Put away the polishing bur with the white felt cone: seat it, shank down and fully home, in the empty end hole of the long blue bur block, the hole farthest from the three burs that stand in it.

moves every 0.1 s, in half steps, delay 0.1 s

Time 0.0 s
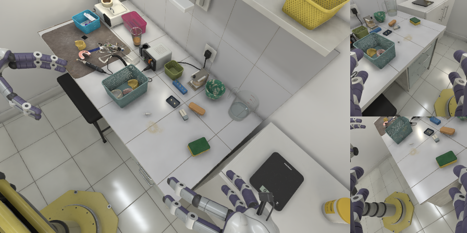C561 R537653274456561566589542519202t529383735i529616735m471616735r471384735e561686137 L390668369588547488484505401202t530617735i529383734m471383734r471617734e254727398

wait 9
R499500503t500501500i500499500m500499500r500501500 Lt500499500i500501500m500501500r500499500
R494502511494504502500t500512500i500488500m500488500r500512500 Lt500488500i500512500m500512500r500488500
R486506523489506505500 Li500512500m500512500r500488500
R479510539485510506500t500510499i500489499m500489499r500511499 Lt500490500i500511500m500511500r500489500
R474512547481512506500t500506499i500490499m500490499r500510499 Lt500494500i500511500m500511500r500489500
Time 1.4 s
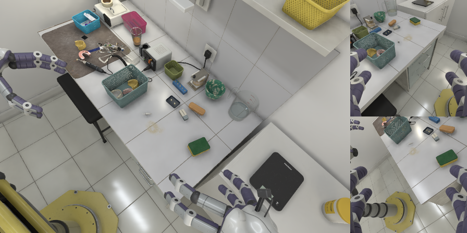C561 R536654276457562565588545516186t529394735i529606735m471606735r471394735e562687141 L390668369588547488484505401187t530606735i529394735m471394735r471606735e254727398

R469514556477514507500t500505500i500489500m500489500r500511500 Lt500495500i500511500m500511500r500489500
R466514559475516508500t500506500i500488500m500488500r500512500 Lt500494500i500511500m500511500r500489500
R466514559476516510500t500508500i500488500m500488500r500512500 Lt500493500i500511500m500511500r500489500
R466512559478516509500t500508500i500488500m500488500r500512500 Lt500492500i500511500m500511500r500489500
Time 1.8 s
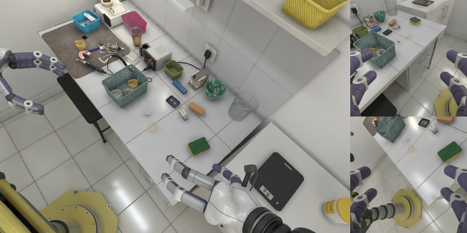C561 R530657287459570559586551499165t529402734i529593735m471593735r471407735e568686159 L390668369587547488484505401166t530599735i529407735m471407735r471593735e254726398

R467514561478516509500t500508500i500488500m500488500r500512500 Lt500492500i500511500m500511500r500489500
R468516559477514507500t500508500i500488500m500488500r500512500 Lt500492500i500511500m500511500r500489500
R468514559478514509500t500509500i500488500m500488500r500512500 Lt500491500i500511500m500511500r500489500
R469514560478516509500t500510500i500488500m500488500r500512500 Lt500491500i500512500m500512500r500488500
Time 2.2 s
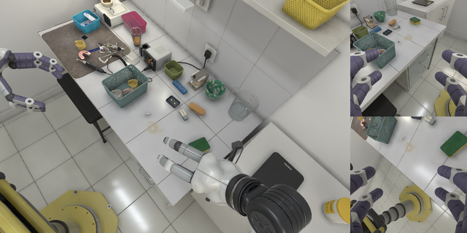C561 R524660299461577550581555480139t529413734i529577734m471577734r471423734e571683179 L390668369587547488484505401142t530588735i529421735m471421735r471579735e254726398

R468514559477516507500t500510500i500488500m500488500r500512500 Lt500491500i500512500m500512500r500488500
R467516561477516507500t500510500i500488500m500488500r500512500 Lt500490500i500512500m500512500r500488500
R467516561478516509500t500510500i500488500m500488500r500512500e494472565 Lt500490500i500512500m500512500r500488500
R468516559478516509500t500511500i500488500m500488500r500512500e493456552 Lt500490500i500512500m500512500r500488500
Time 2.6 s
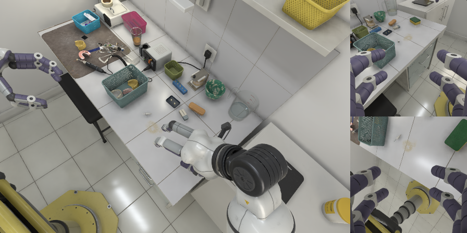C561 R517663311460583540574554461111t529426734i529563734m471563734r471437734e570679197 L390668369587547488484505401115t530576735i529435735m471435735r471565735e254726398

R470514558480516508500t500512500i500488496m500488496r500512496e491458556 Lt500489500i500512500m500512500r500488500
R468512559480516508500t500512500i500488489m500488489r500512489e487472564 Lt500489500i500512500m500512500r500488500
R469516560480518508500t500512501i500487481m500487481r500513481 Lt500488500i500512500m500512500r500488500
R469514560480516508500t500512498i500488481m500488481r500512481e484470556 Lt500488500i500512500m500512500r500487500
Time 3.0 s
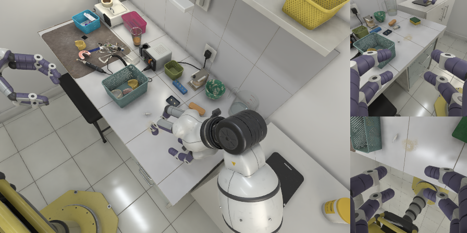C561 R511667323458586529565551443080t529441734i529546729m471546729r471454730e568671211 L390668369588547488484505401086t529562735i529450735m471450735r471550735e254726398

R468516559480516508500t500512489i500490488m500490488r500510488e483456553 Lt500488500i500513500m500513500r500487500
R469514560478518509500t500512482i500490495m500490495r500510495e481464553 Lt500487500i500513500m500513500r500487500
R469518560478518509500t500512480 Lt500487500i500513500m500513500r500488500
R471518560480516508500t500510487i500494500m500494500r500506500 Lt500487500i500506500m500506500r500494500
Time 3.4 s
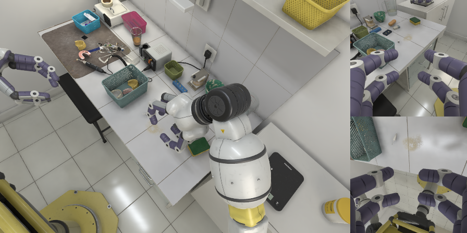C561 R504670335455587519554543428048t529458724i529532711m471532711r471468711e564663224 L390668369588547488484505401055t529546735i529465735m471465735r471534735e254727398

R468514559479516507500t500508494i500497500m500497500r500503500 Lt500487500i500505500m500505500r500495500
R467516561479516507500t500506498 Lt500497499i500505499m500505499r500495499
R469518560480516508500t500507500e471470555 Lt500491497i500517495m500517495r500483495
R469518560478518509500t500500499i500495498m500495498r500505498e468462548 Lt500496499i500505499m500505499r500495499
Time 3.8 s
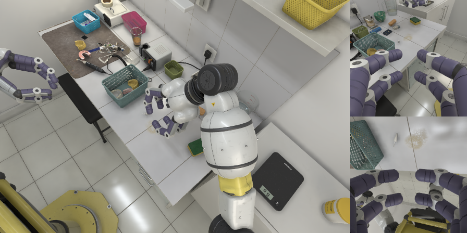C561 R498673347451587509543532416031t529470711i529526711m471526711r471474711e558661240 L390668369587547489484505401031t529531735i529474735m471474735r471526735e254726398

R470514558480518508500t500502500i500499500m500499500r500500499e466472553 Lt500488497i500511496m500511496r500489496
R469516560479518507500i500501500m500501500r500499500e459492564 Lt500502501i500494502m500494502r500506502
R471520560479518507500e456500566 Lt500501501i500491502m500491502r500509502
R469518560478518509500t500501500e452500563 Lt500503502
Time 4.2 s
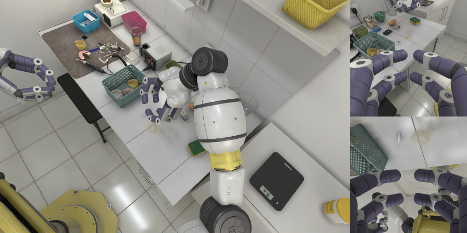C561 R491677359446584499531519407026t529473710i529524710m471524710r471475710e550656253 L390668369587547488484505401012t529523732i529485731m471485731r471515731e254727398

R466524559480516508500 Lt500500501
R469538556481516506500 Li500498501m500498501r500502501
R470558543485512506500
R475574528491510504500
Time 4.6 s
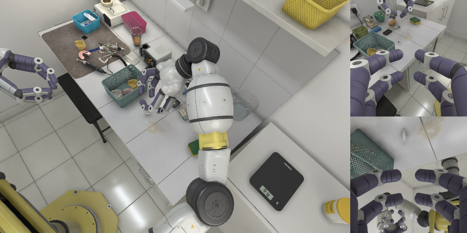C561 R485682370440580492519504402026t529474710i529526710m471526710r471474710e540656267 L390668369588547489484505401026t529526734i529475734m471475734r471525734e254726398

R485582511
R490576502
R493562499
R495548498
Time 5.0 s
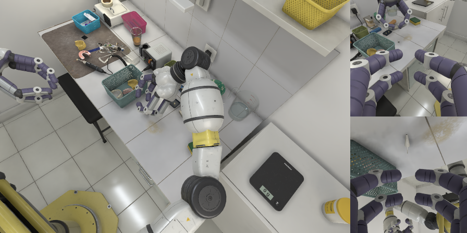C561 R480697374438578490515500401026t529474710i529526710m471526710r471474710e539665269 L390668369588547488484505401026t529526734i529474735m471474735r471526735e254727398

R497526499
R499508498500500500500
hold
R500500500
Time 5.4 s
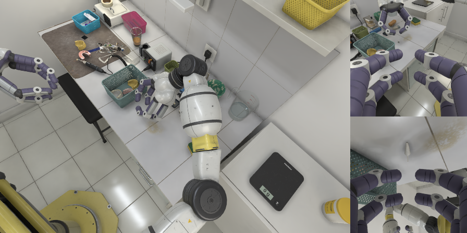C561 R480704374438578491515500401026t529474710i529526710m471526710r471474710e540669268 L390668369588547488484505401026t529526734i529474735m471474735r471526735e254727398

R500504500
R496522500
R491540499
R487556501
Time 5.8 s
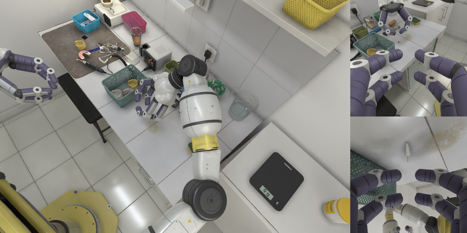C561 R479705374439578491515500401026t529474710i529526710m471526710r471474710e541670268 L390668369588547488484505401026t529526734i529474735m471474735r471526735e254727398

R490556502
R492548501
R496540500
R500530500
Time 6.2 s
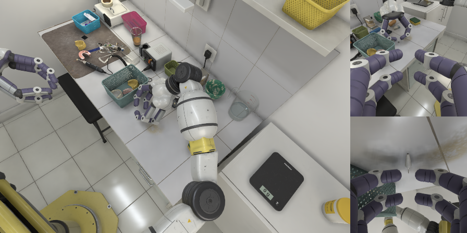C561 R477716374438578491515500401026t529474710i529526710m471526710r471474710e541676268 L390668369588547488484505401026t529526734i529474735m471474735r471526735e254727398

R502520499
hold
R500506500
Ri500500501
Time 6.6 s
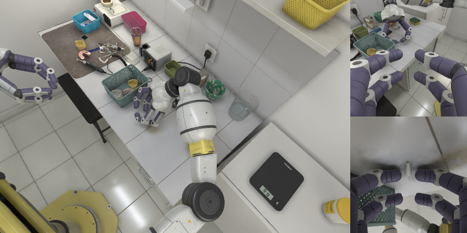C561 R477720374438578491515500401026t529474710i529526710m471526710r471474710e541678267 L390668369588547488484505401026t529526734i529474735m471474735r471526735e254727398

hold
Rt500505501i500496501m500495500r500504500
hold
Ri500496500m500495500r500505500
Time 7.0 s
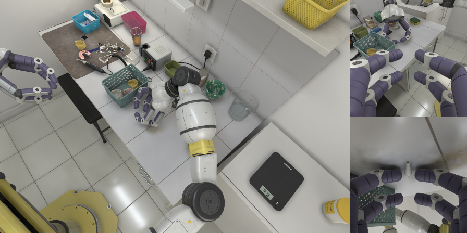C561 R477720374439579491515500401021t529477710i529524710m471524710r471476710e541678267 L390668369588547488484505401026t529526734i529474735m471474735r471526735e254727398

Rt500503500i500496500m500495500r500505500
Ri500496500m500495500
Rt500503500i500496501m500495500r500505500
Rt500503501i500496501m500495500r500505500
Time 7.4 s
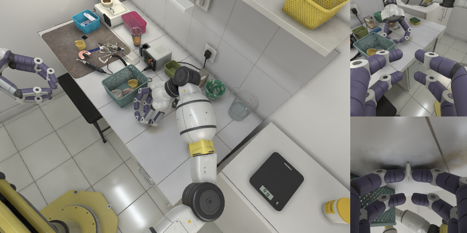C561 R477720374439579491515500401012t529481710i529519710m471517710r471482710e542678267 L390668369588547488484505401026t529526734i529474735m471474735r471526735e254727398

Rt500503501i500496501m500495500
Rt500498500i500501500m500495500r500505500
Ri500501500m500495500r500505500
Rr500505500
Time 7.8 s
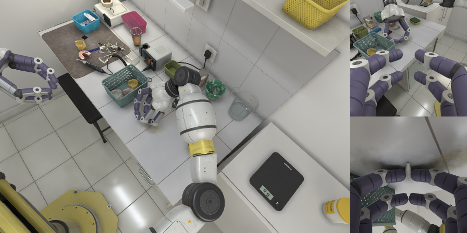C561 R477720374439579491515500401009t529482710i529517710m471512711r471487710e542678267 L390668369588547488484505401026t529526734i529474735m471474735r471526735e254727398

Rt500502500i500498500m500499499r500501499
Rt500504500i500496499m500496497r500503497
Rt500505499i500493498m500494496r500505496
hold
R500498500t500504498i500493497m500494496r500506497
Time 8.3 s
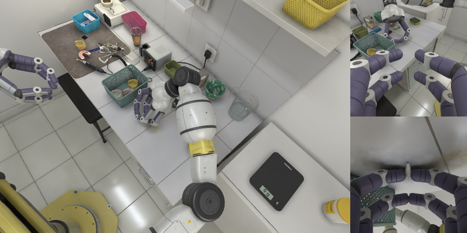C561 R477720374439579491515500401007t529483710i529516710m471510710r471489710e542678267 L390668369588547488484505401026t529526734i529474735m471474735r471526735e254727398

R500490500m500494497
R498478501t500504499i500495498m500495498r500505498
R498468501t500502499i500497499m500497499r500503499 L503500501
R500462500506496500500i500498499m500498499r500502499 L519498509495500504500
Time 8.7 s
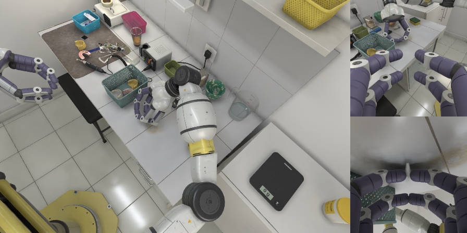C561 R477719374438578491515500401006t529484710i529515710m471510710r471489710e541677267 L390668369588547488484505401026t529526734i529474735m471474735r471526735e254727398

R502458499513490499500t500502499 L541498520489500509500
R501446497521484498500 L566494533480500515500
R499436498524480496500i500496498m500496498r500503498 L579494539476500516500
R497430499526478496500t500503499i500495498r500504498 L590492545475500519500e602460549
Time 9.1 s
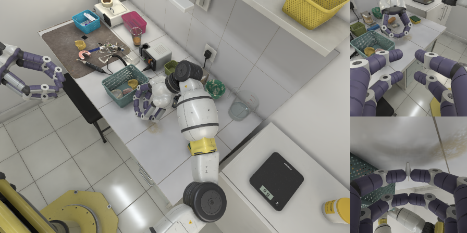C561 R477710374440579493521508403007t529483710i529516710m471510710r471488710e542673267 L398668372585551484484496401026t529526734i529474735m471474735r471526735e260721403

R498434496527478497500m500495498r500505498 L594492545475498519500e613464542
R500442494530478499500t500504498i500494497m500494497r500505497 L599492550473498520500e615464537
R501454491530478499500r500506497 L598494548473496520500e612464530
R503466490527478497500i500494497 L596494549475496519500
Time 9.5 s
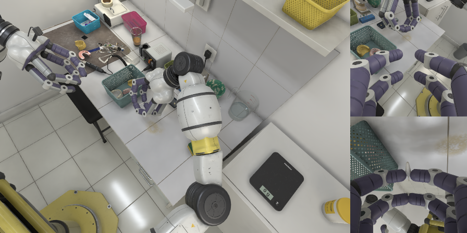C561 R477696374443582499537525411006t529484710i529515710m471510710r471489710e543667265 L416666381576559473485475404026t529526734i529474735m471474735r471526735e283712412

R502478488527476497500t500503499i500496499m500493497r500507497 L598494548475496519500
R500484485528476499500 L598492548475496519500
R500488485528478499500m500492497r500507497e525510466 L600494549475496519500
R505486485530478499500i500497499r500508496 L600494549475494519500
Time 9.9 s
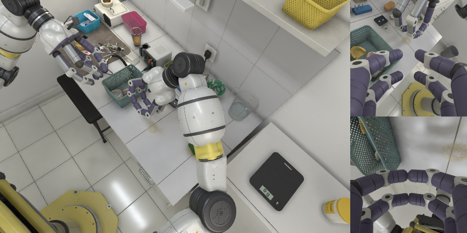C561 R477691372445583506553541425000t529488709i529510708m471510710r471489710e547667260 L436665390566564460490455411026t529526734i529474735m471474735r471526735e307704416

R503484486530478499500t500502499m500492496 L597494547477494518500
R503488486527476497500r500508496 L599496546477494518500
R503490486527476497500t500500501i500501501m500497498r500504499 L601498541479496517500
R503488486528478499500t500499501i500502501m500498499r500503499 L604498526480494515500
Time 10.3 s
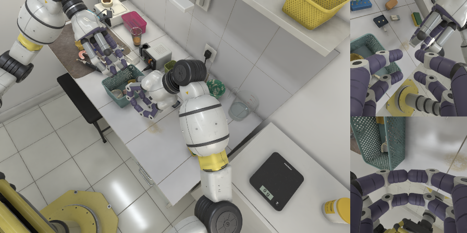C561 R478688369445582514565553445000t529488709i529510708m471509710r471489710e551669254 L456664399556564447498437422026t529526734i529474735m471474735r471526735e329693415

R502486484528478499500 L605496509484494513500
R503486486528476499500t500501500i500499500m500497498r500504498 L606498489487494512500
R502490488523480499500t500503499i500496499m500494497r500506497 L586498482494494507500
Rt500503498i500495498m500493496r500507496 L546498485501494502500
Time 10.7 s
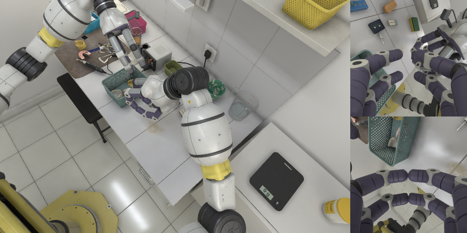C561 R478685366444580522574560469000t529487710i529511709m471510711r471488711e554673248 L476664401548561437506426433026t529526734i529474735m471474735r471526735e351681409

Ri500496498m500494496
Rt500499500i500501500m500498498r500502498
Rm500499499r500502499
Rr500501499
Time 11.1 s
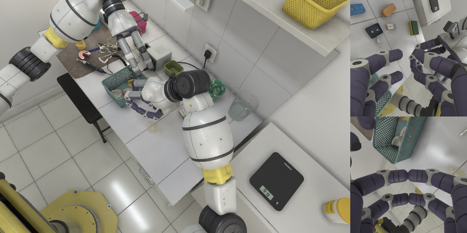C561 R478684366443579523575561475000t529488709i529510709m471510710r471489710e555675247 L482663399549562439509427433026t529526734i529474735m471474735r471526735e355679407

R500500500500500500500m500499499r500501499 L499496503500498500500
Rt500497501i500504501m500505500r500495500 L495482515500492500500
R503500501499502498500t500491502i500511501m500513500r500488500 L492464527500484500500
R508498508494506496500t500488501i500513502m500517501r500484501 L487446542502476499500
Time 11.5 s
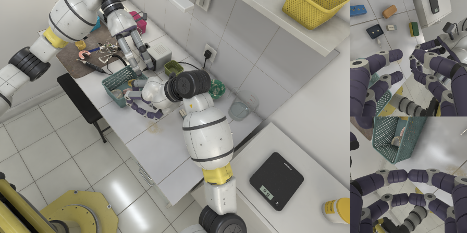C561 R478684366443579523575561475000t529486710i529512709m471512710r471487710e555675247 L482662400550562440510427433026t529526734i529474735m471474735r471526735e354679408

R514498514489512494500i500510501m500512500 L484438550502470499500
R522496521482518492500r500495500 L483434553504468498500
R526496526478522489500m500501500 L484438550504470498500
R530496531475524487500 L487444542504474498500
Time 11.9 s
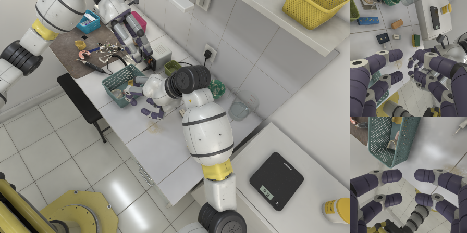C561 R481684368447582521574557465025t529475711i529525711m471527710r471472711e554670250 L480650410561563451523428435026t529526734i529474735m471474735r471526735e347673411

R530496531476524484500 L491462530502480499500
R531498533476526484500m500499500r500501500 L496480517
R531498533476526484500
R530498531476526484500m500499500 L500500500499500498500
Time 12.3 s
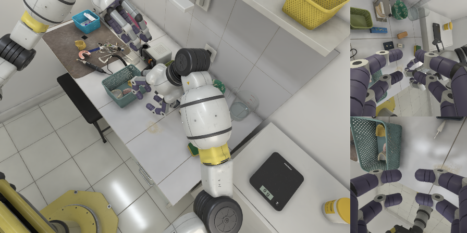C561 R488684374457589514570543443025t529474711i529525711m471527711r471473710e547660258 L478642417567564461532429438026t529526734i529474735m471474735r471526735e343667412

R530498531476526484500m500499500r500501500
R528496532478526483500e447436545
R531498533478524483500e441428541
R531496533478524483500e433436547
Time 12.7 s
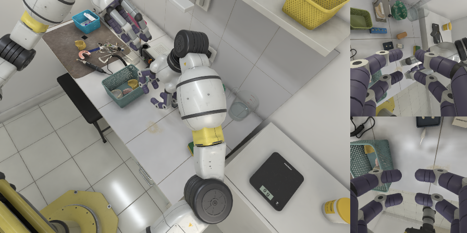C561 R495684380466594504561525425025t529474711i529525711m471526711r471474710e537649268 L478641417567563461532428438026t529526734i529474735m471474735r471526735e343668412

R530506531478524483500e427446549 L500502500
R527532530480524482500e434466549
R521558524483520485500e452496537
R510586513491512489500
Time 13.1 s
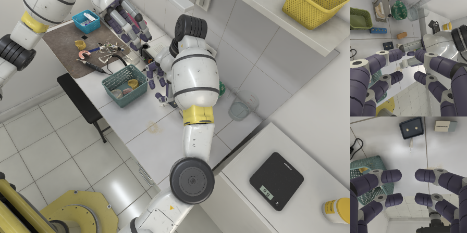C561 R502686385474596492549506413025t529474711i529525711m471526710r471474710e523639279 L478642417567563461531428438026t529526734i529474735m471474735r471526735e343668412

R504596505
R497580499
R499554498502500499500
R497530499
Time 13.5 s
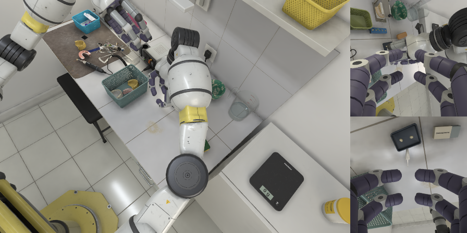C561 R503703387479597489544499410025t529474711i529525711m471526710r471474710e523646281 L478642417567563461531428438026t529526734i529474735m471474735r471526735e343668412

hold
hold
hold
R498522501
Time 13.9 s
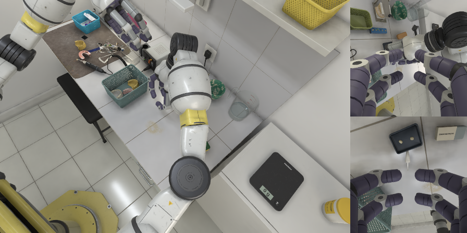C561 R503707387478597489545500410025t529474711i529525711m471526710r471474710e525648280 L478642417567563461531428438026t529526734i529474735m471474735r471526735e343668412

R496544500
R495560498500498500500
R497558499
R497548499
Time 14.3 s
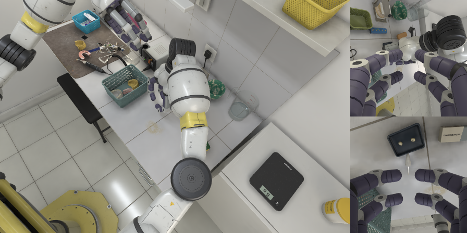C561 R502714387479597489545500411025t529474711i529525711m471526710r471474710e526651280 L478642417567563461531428438026t529526734i529474735m471474735r471526735e343668412

R498540501
R500530500
R500520500
R500512500
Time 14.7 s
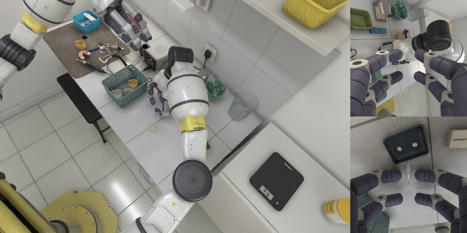C561 R502723387479597489545500411025t529474711i529525711m471526710r471474710e528656279 L478642417567563461531428438026t529526734i529474735m471474735r471526735e343668412

hold
Ri500501500
hold
R500502500501500502500t500504500i500496500m500495500r500505500
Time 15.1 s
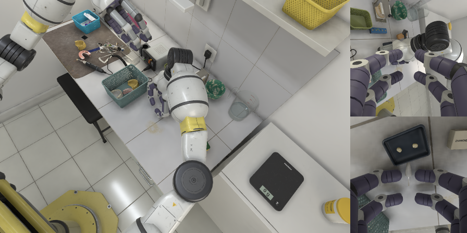C561 R502724387479597489545500411025t529475710i529525710m471526710r471474710e528657279 L478642417567563461531428438026t529526734i529474735m471474735r471526735e343668412

hold
Rt500504500m500495500r500505500
Rt500503500i500496501m500495500r500505500
Rt500503500i500496501m500495500r500505500
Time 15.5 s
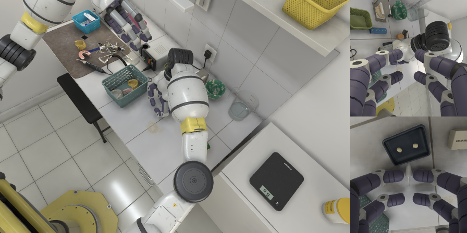C561 R501724387478597490545501411017t529479710i529521710m471521711r471479710e529657279 L478642417567563461531428438026t529526734i529474735m471474735r471526735e343668412

Rt500503500i500496500m500495500r500505500
Rt500503500i500496500m500495500r500505500
Rt500499500i500500501m500495500r500505500
Rm500495500r500505500
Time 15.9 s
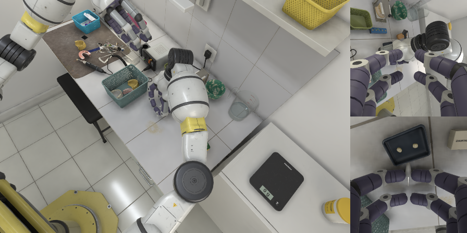C561 R502724387478597490545501411010t529482710i529517710m471515711r471486710e529657279 L478642417567563461531428438026t529526734i529474735m471474735r471526735e343668412

Ri500501500m500495500r500505500
Rt500502500i500498499m500499499r500501499
Rt500504499i500496498m500497497r500502497
hold
R498496496t500503499i500495498m500497498r500503498
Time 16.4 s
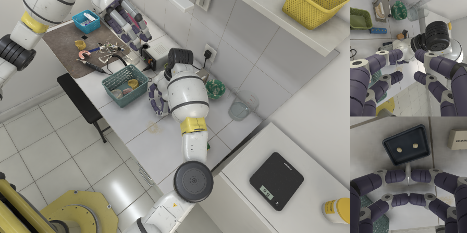C561 R501724387478597490545501411009t529482710i529517710m471511710r471489709e529657279 L478642417567563461531428438026t529526734i529474735m471474735r471526735e343668412

R496488495
R495476498m500497499
R496470500500498500500i500496499
R497466499504494500500i500497500m500498500r500502500 L501500497500498500500
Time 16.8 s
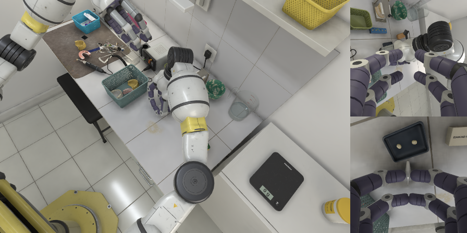C561 R501721386478597490545501411007t529483710i529516710m471511709r471489709e529656278 L478642417567563461531428438026t529526734i529474735m471474735r471526735e343668412

R499462498509486501500t500502499 L504502494500496500500
R504450498516480502500i500497498m500498499 L507502491502494499500
R502442499519474503500t500503499i500496498m500497498r500503499 L507502491502492499500
R506438498520472502500 L507504491500490500500
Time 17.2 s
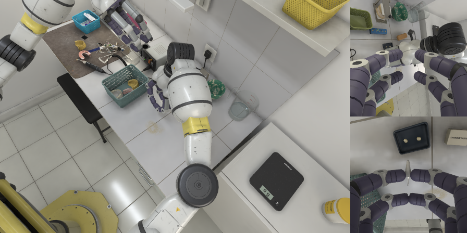C561 R501712386479598495555508417007t529483710i529516710m471511710r471489710e531652276 L479642416569563464533429438026t529526734i529474735m471474735r471526735e342669413

R504436498521470504500i500495498m500496498r500504498 L508504488500490500500
R503440497521470504500 L510504487500488500500
R501448493521470504500t500503498 L513504484500488500500
R501456491521470504500 L513504484500486500500
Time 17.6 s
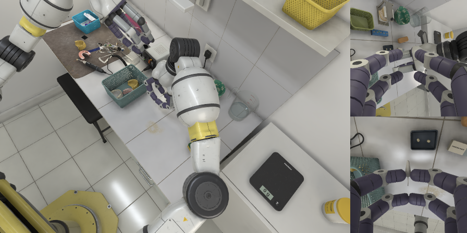C561 R501699386477597505571520433007t529483710i529516710m471511710r471489710e536648269 L481643414571564470539429441026t529526734i529474735m471474735r471526735e340671413

R500462489521470504500 L513504484502486499500
R499470487521472504500 L512504482501488497500
R498472486521470504500 L512506482501488497500
R500474485521470504500 L512506482500486500500
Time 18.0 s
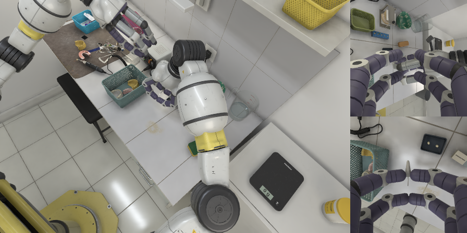C561 R501692384474595516583530454007t529483710i529516710m471511710r471489710e542648262 L484644411574563478544429445026t529526734i529474735m471474735r471526735e339673414

R498474486521470504500e530508462 L512504482500486500500
R498474486521470504500 L512502482500486500500
R498472486519470505500 L512504482500488500500
R498474486519470505500 L513506484502488499500
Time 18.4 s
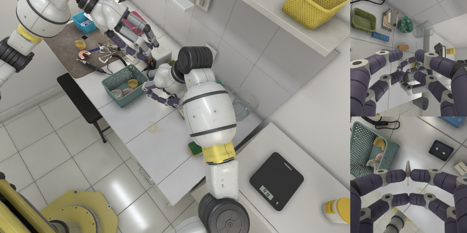C561 R500686382468592524591537479007t529483710i529516710m471511710r471489710e548650254 L486644407576563486550429450026t529526734i529474735m471474735r471526735e338673414

R499474487522470506500 L513506484502486499500
R498476486522470506500 L512504482502486499500
R499476487521472504500 L512504482500488500500
R497474488521470504500 L513506484500488500500e514502497
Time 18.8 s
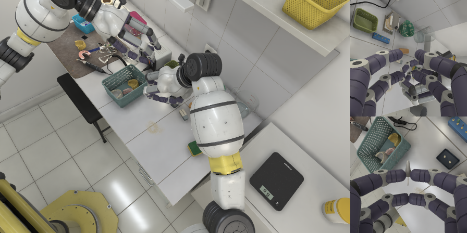C561 R500680379460587530591540505007t529483710i529516710m471511710r471489710e553654248 L489645404577563495554430454026t530526734i529474735m471474735r471526735e338673414

R499474487521470504500 L512506482500488500500
R501474487521470504500 L512506482500488500500
R498474486519470505500 L512508482502490499500
R497476486519470503500 L509510481
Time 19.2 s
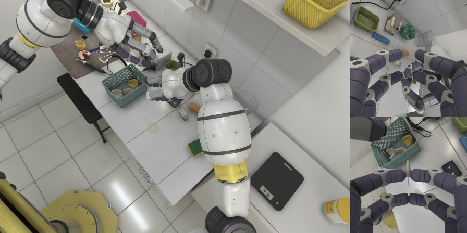C561 R499674376452581534587539531007t529483710i529516710m471511710r471489710e556659244 L492647401578563502558430459026t530526734i529474735m471474735r471526735e340673414

R500478489519472503500 L508514482500498500500
R499480492517476504500 L507514484
R500484494512482504500 L505512487
R498492496507490501500
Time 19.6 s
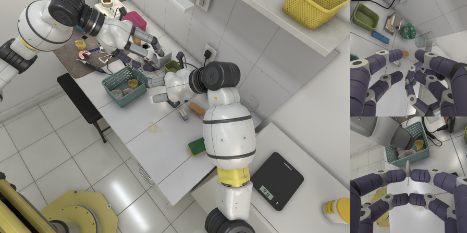C561 R498670374444575534578535551007t529483710i529516710m471511710r471489710e557663243 L493649398578563504559430460026t529526734i529474735m471474735r471526735e341674413

hold
hold
Rt500503499 L500500500
Rt500502499i500496498m500497499r500503499 L501502497
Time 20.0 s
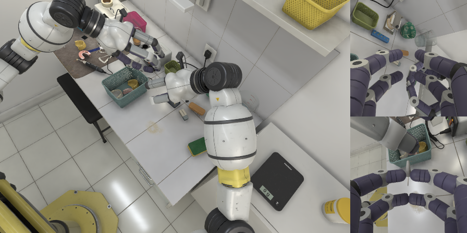C561 R498669374443575534577534555007t529483710i529516710m471511710r471489710e557664243 L493650397578563503559430460026t529526734i529474735m471474735r471526735e341675413

L504508488498498505500
L506514478497494510500
L509518470497494510500
L510520472499496507500
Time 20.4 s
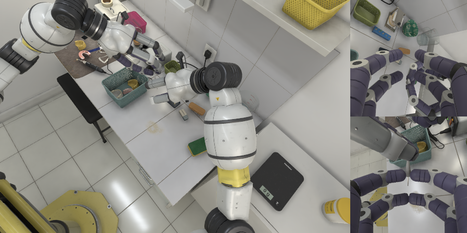C561 R498669374443575534577534554007t529483710i529516710m471511710r471489710e557664243 L494652394575566504562431462026t529526734i529474735m471474735r471526735e343673412

L507518480
L507512484
L503506490
hold
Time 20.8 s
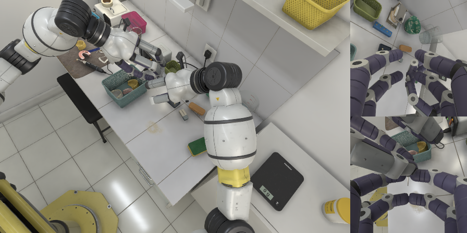C561 R498669374443575534577534554007t529483710i529516710m471511710r471489710e557664243 L495655390574568505564433463026t529526734i529474735m471474735r471526735e346673412

hold
hold
Lt500495500i500505500m500505500r500495500
hold
Lt500495500i500506500m500506500r500494500
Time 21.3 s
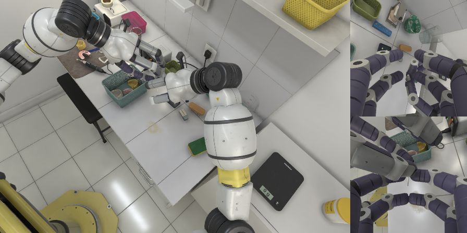C561 R498669374443575534577534554007t529483710i529516710m471511710r471489710e557664243 L495655390574568505564433463021t529523734i529476735m471476735r471524735e346673411

Lt500495500i500506500m500506500r500494500
Li500506500m500506500r500494500
Lt500495500i500506500m500506500r500494500
Lt500496500i500506500m500506500r500494500
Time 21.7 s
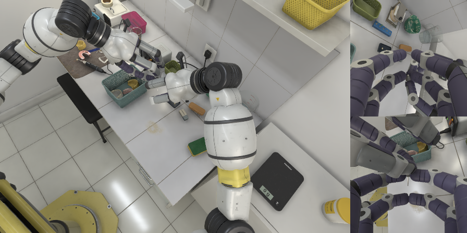C561 R498669374443575534577534554007t529483710i529516710m471511710r471489710e557664243 L495655390574568505564433463008t530517734i529483735m471483735r471517735e346673411

Lt500495501i500506500m500501500r500494500
Lt500495500i500505499r500499499
Lt500499500i500501500m500503499r500497499
Lt500498498i500505498m500508497r500493497
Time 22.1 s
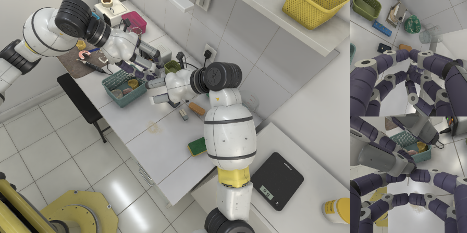C561 R498669374443575534577534554007t529483710i529516711m471511710r471489710e557664243 L495655390574568505564433463000t530512735i529489735m471484736r471514735e346673412

hold
Lt500496498i500508497m500511496r500489496
Lt500498499i500503498m500507497r500493497
Lm500506498r500494498
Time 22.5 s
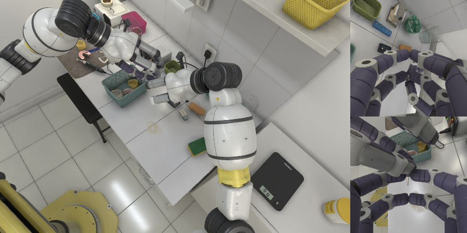C561 R498669374443575534577534554007t529483710i529516711m471511710r471489710e557664243 L495655390574568505564433463000t530512734i529490734m471486735r471514735e346673411

Lm500506498
hold
Rt500502499i500497498m500498499r500502499
Rt500501500i500499500m500499500r500501500
Rt500499500i500501500m500501500r500499500
Rt500497500i500503500m500503500r500497500
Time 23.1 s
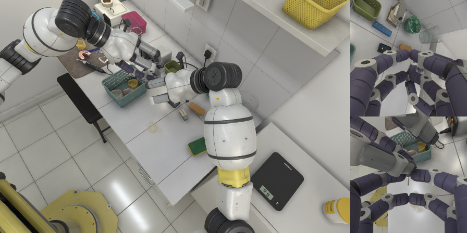C561 R498669374443575534577534554008t529483711i529516711m471511711r471489710e557664243 L495655390574568505564433463000t529512734i529490734m471486735r471514735e346673411

Rt500495500i500505500m500505500r500495500
Rt500490500i500511500m500513500r500487500 Li500503499
Rt500494500i500507500m500512500
hold
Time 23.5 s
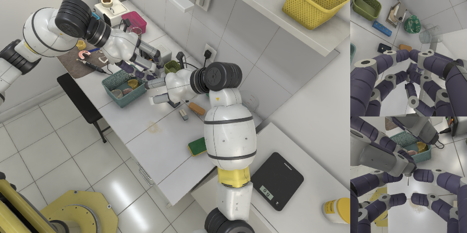C561 R498669374443575534577534554024t529474711i529524711m471520711r471480710e557664243 L495655390574568505564433463000t530512734i529490734m471486735r471514735e346673411

Rt500501500
hold
R502498499 L499498503
R510492492 L497492510
R522484480 L494484518
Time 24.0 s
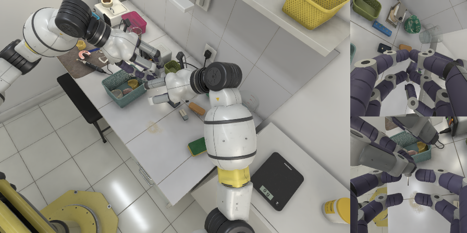C561 R498669374443575534577534554026t529474711i529526711m471526711r471475710e557664243 L495655390574568505564433463000t530512734i529489734m471486735r471514735e346673412

R536474466 L493478525
R540472460 L493480525501500502500
R529482466502502499500 L507496521508500503500t500499500
R511500474504502500500 L526514515518500506500
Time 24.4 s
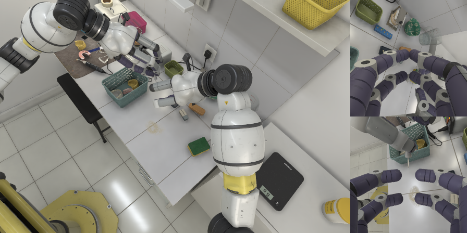C561 R504664368443575535577534554026t529474711i529526711m471526711r471475710e559663238 L494652394573568505564433463000t530512734i529489734m471486735r471514735e345671412

R501516476506504500500e520516455 L547532513527500508500
R503518471510504498500 L556536516532498510500t500499499
R504518462513506499500 L561540518537498511500
R506522456514506498500 L561542518539500512500t500498499
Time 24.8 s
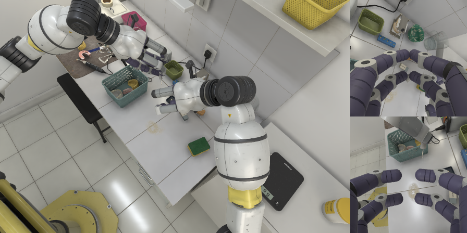C561 R506666363445573540579530553026t529474711i529526711m471526711r471475710e563665229 L502657398570570515568443453000t530512734i529490734m471486735r471514735e351667409

R507528454515506500500 L563546522539500512500
R504526451515506500500 L563544522541500511500
R505526450517508499500 L561542518539498510500
R504528451517508499500 L562544520539498510500
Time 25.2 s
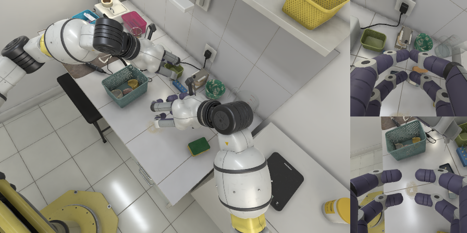C561 R507670354449570551582523552026t529474711i529526711m471526711r471475710e568673212 L514665403564569534571464440000t530512734i529490734m471486735r471514735e360662404

R507528448517508499500 L564544519539500510500
R505526448516506502500 L564548519539500512500
R505528450517506499500 L559554521536500509500
R506528452517506499500 L551560520531500507500
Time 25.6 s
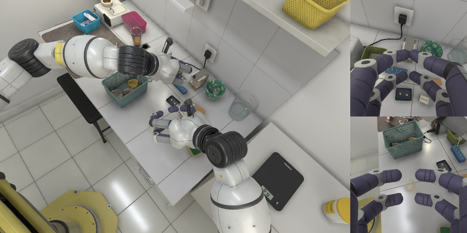C561 R508676344454564562586515548026t529474711i529526711m471526711r471475710e571680192 L527674408558563551573487433000t530512734i529490734m471486735r471514735e371659397

R504528453515506500500 L538568523521500504500
R505524455513506501500e493512405 L529568518e516540491
R504520462513504499500e491504419 L518560517504502498500
R501518465511504500500 L512556514
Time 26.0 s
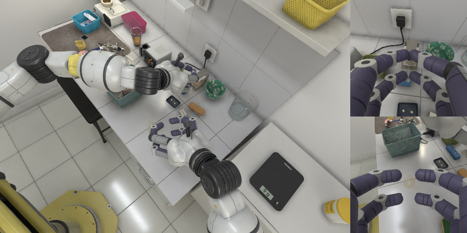C561 R509681335458556571589509545026t529474711i529526711m471526711r471475710e570684172 L536687413555557561574500433000t530512734i529490734m471486735r471514735e378663393

R504518472509504501500 L510544509
R502514480506502500500 L507534506
R501506487 L503516503
hold
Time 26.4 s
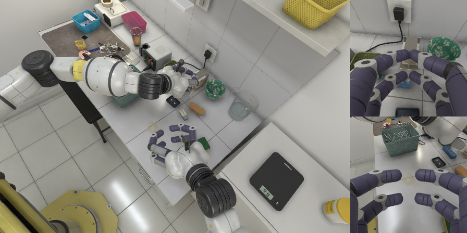C561 R509684329461551577590504543026t529474711i529526711m471526711r471475710e568685158 L538696415556556561573500432000t530512734i529490734m471486735r471514735e378669394

hold
hold
L498502501499500498500
L498504501498500494500
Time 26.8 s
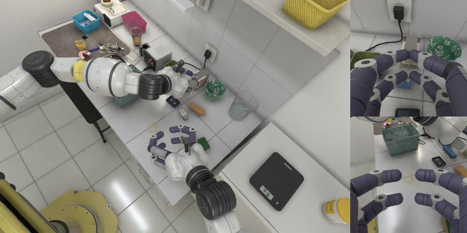C561 R509684329461551576590504543026t529474711i529526711m471526711r471475710e567685158 L538697415556556561573500432000t530512734i529490734m471486735r471514735e378669394

L499506503
L499508503
hold
L498504501
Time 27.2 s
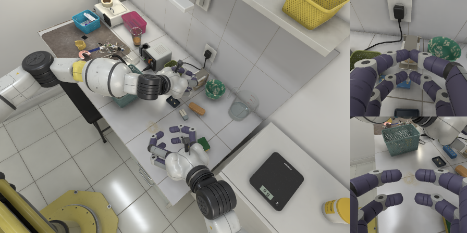C561 R509684329461552576590504543026t529474711i529526711m471526711r471475710e568685158 L538698415558555560573497432000t530512734i529490734m471486735r471514735e377671395

L500502500
L500502500
hold
hold
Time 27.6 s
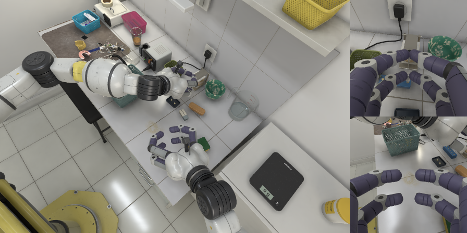C561 R509684329461552576590504543026t529474711i529526711m471526711r471475710e568685158 L538699415558555560573497432000t529512734i529490734m471486735r471514735e377671395

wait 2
L502502499
L502504499
L500506500
L501506502
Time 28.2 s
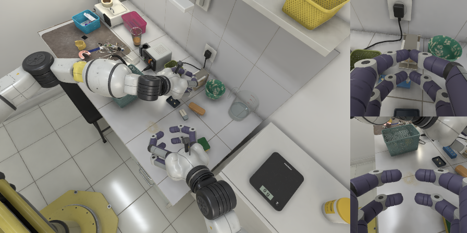C561 R509684329461552576590504543026t529474711i529526711m471526711r471475710e568685158 L538699415558555560573498432000t530512734i529490734m471486735r471514735e377671394

L500506500
L500504500
hold
hold
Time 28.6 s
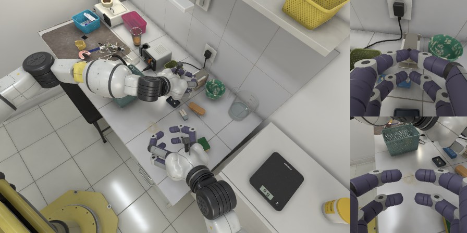C561 R509684329461552576590504543026t529474711i529526711m471526711r471475710e568685158 L538700415558555560573498432000t530512734i529490734m471486735r471514735e377672395

hold
L499504498
L501506497
L501510497
L500512500
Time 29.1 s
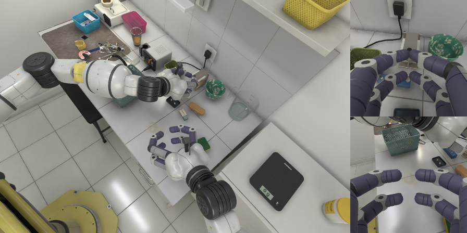C561 R509684329461552576590504543026t529474711i529526711m471526711r471475710e568685158 L538701415558555560573497432000t530512734i529490734m471486735r471514735e377672395

L500512500
L500510500
L500510500
L500508500
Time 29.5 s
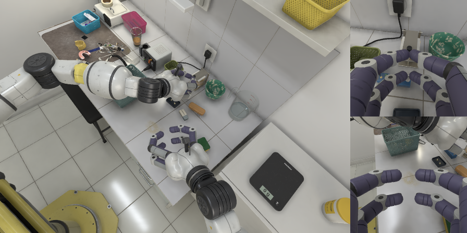C561 R509684329461552576590504543026t529474711i529526711m471526711r471475710e568685158 L538703415558555560573497432000t530512734i529490734m471486735r471514735e377673395

L500506500
hold
hold
hold
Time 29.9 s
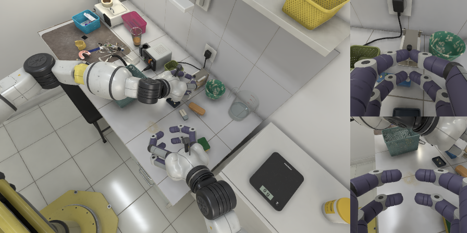C561 R509684329461552576590504543026t529474711i529526711m471526711r471475710e568685158 L538704415558555560573497432000t530512734i529490734m471486735r471514735e377674395

Lt500499500i500502499m500505498r500495498
Lt500503500i500497500m500501499r500500499
Lt500506500i500492500m500496499r500505499
Lt500507500i500491500m500494499r500506499
Lm500494500r500506500
Lr500503500
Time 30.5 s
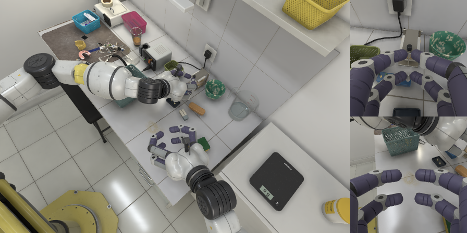C561 R509684329461552576590504543026t529474711i529526711m471526711r471475710e568685158 L538704415558555560573498432009t529518734i529483734m471483734r471517734e377674395

L500488500m500499500
L500470500
L493446494
L484428483
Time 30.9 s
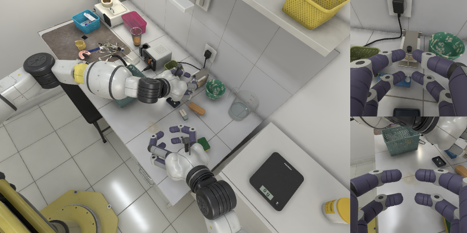C561 R509684329461552576590504543026t529474711i529526711m471526711r471475710e568685158 L538702415558555560573498432014t530520734i529480734m471479734r471520734e377673395

L473420472
L468422465
L469432467498498501500
L475444471
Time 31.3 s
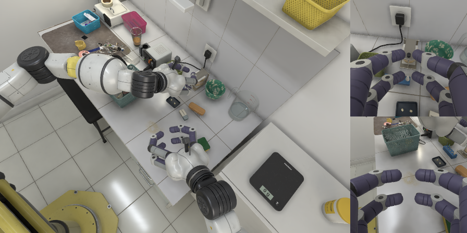C561 R509684329461551576590504543026t529474711i529526711m471526711r471475710e568685158 L533686410558555560573497432014t529520734i529480734m471480734r471520734e375665396

L483462481
L492484492
hold
hold
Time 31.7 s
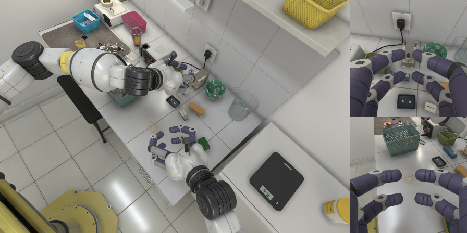C561 R509684329461551576590504543026t529474711i529526711m471526711r471475710e568685158 L529678406558555560573497432014t529520734i529480734m471480734r471520734e374660396

hold
hold
hold
hold
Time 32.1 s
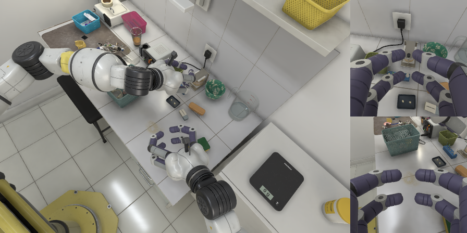C561 R509684329461552576590504543026t529474711i529526711m471526711r471475710e568685158 L529678406557556560574497432014t530520734i529480734m471480734r471520734e374660396

hold
hold
hold
hold
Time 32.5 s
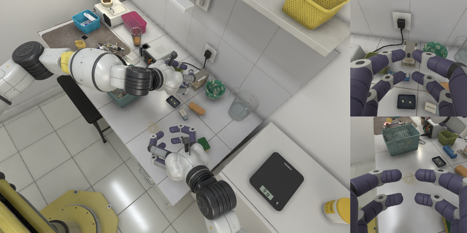C561 R509684329461552576590504543026t529474711i529526711m471526711r471475710e568685158 L529678406557556560574497432014t529520734i529480734m471480734r471520734e374660396

done
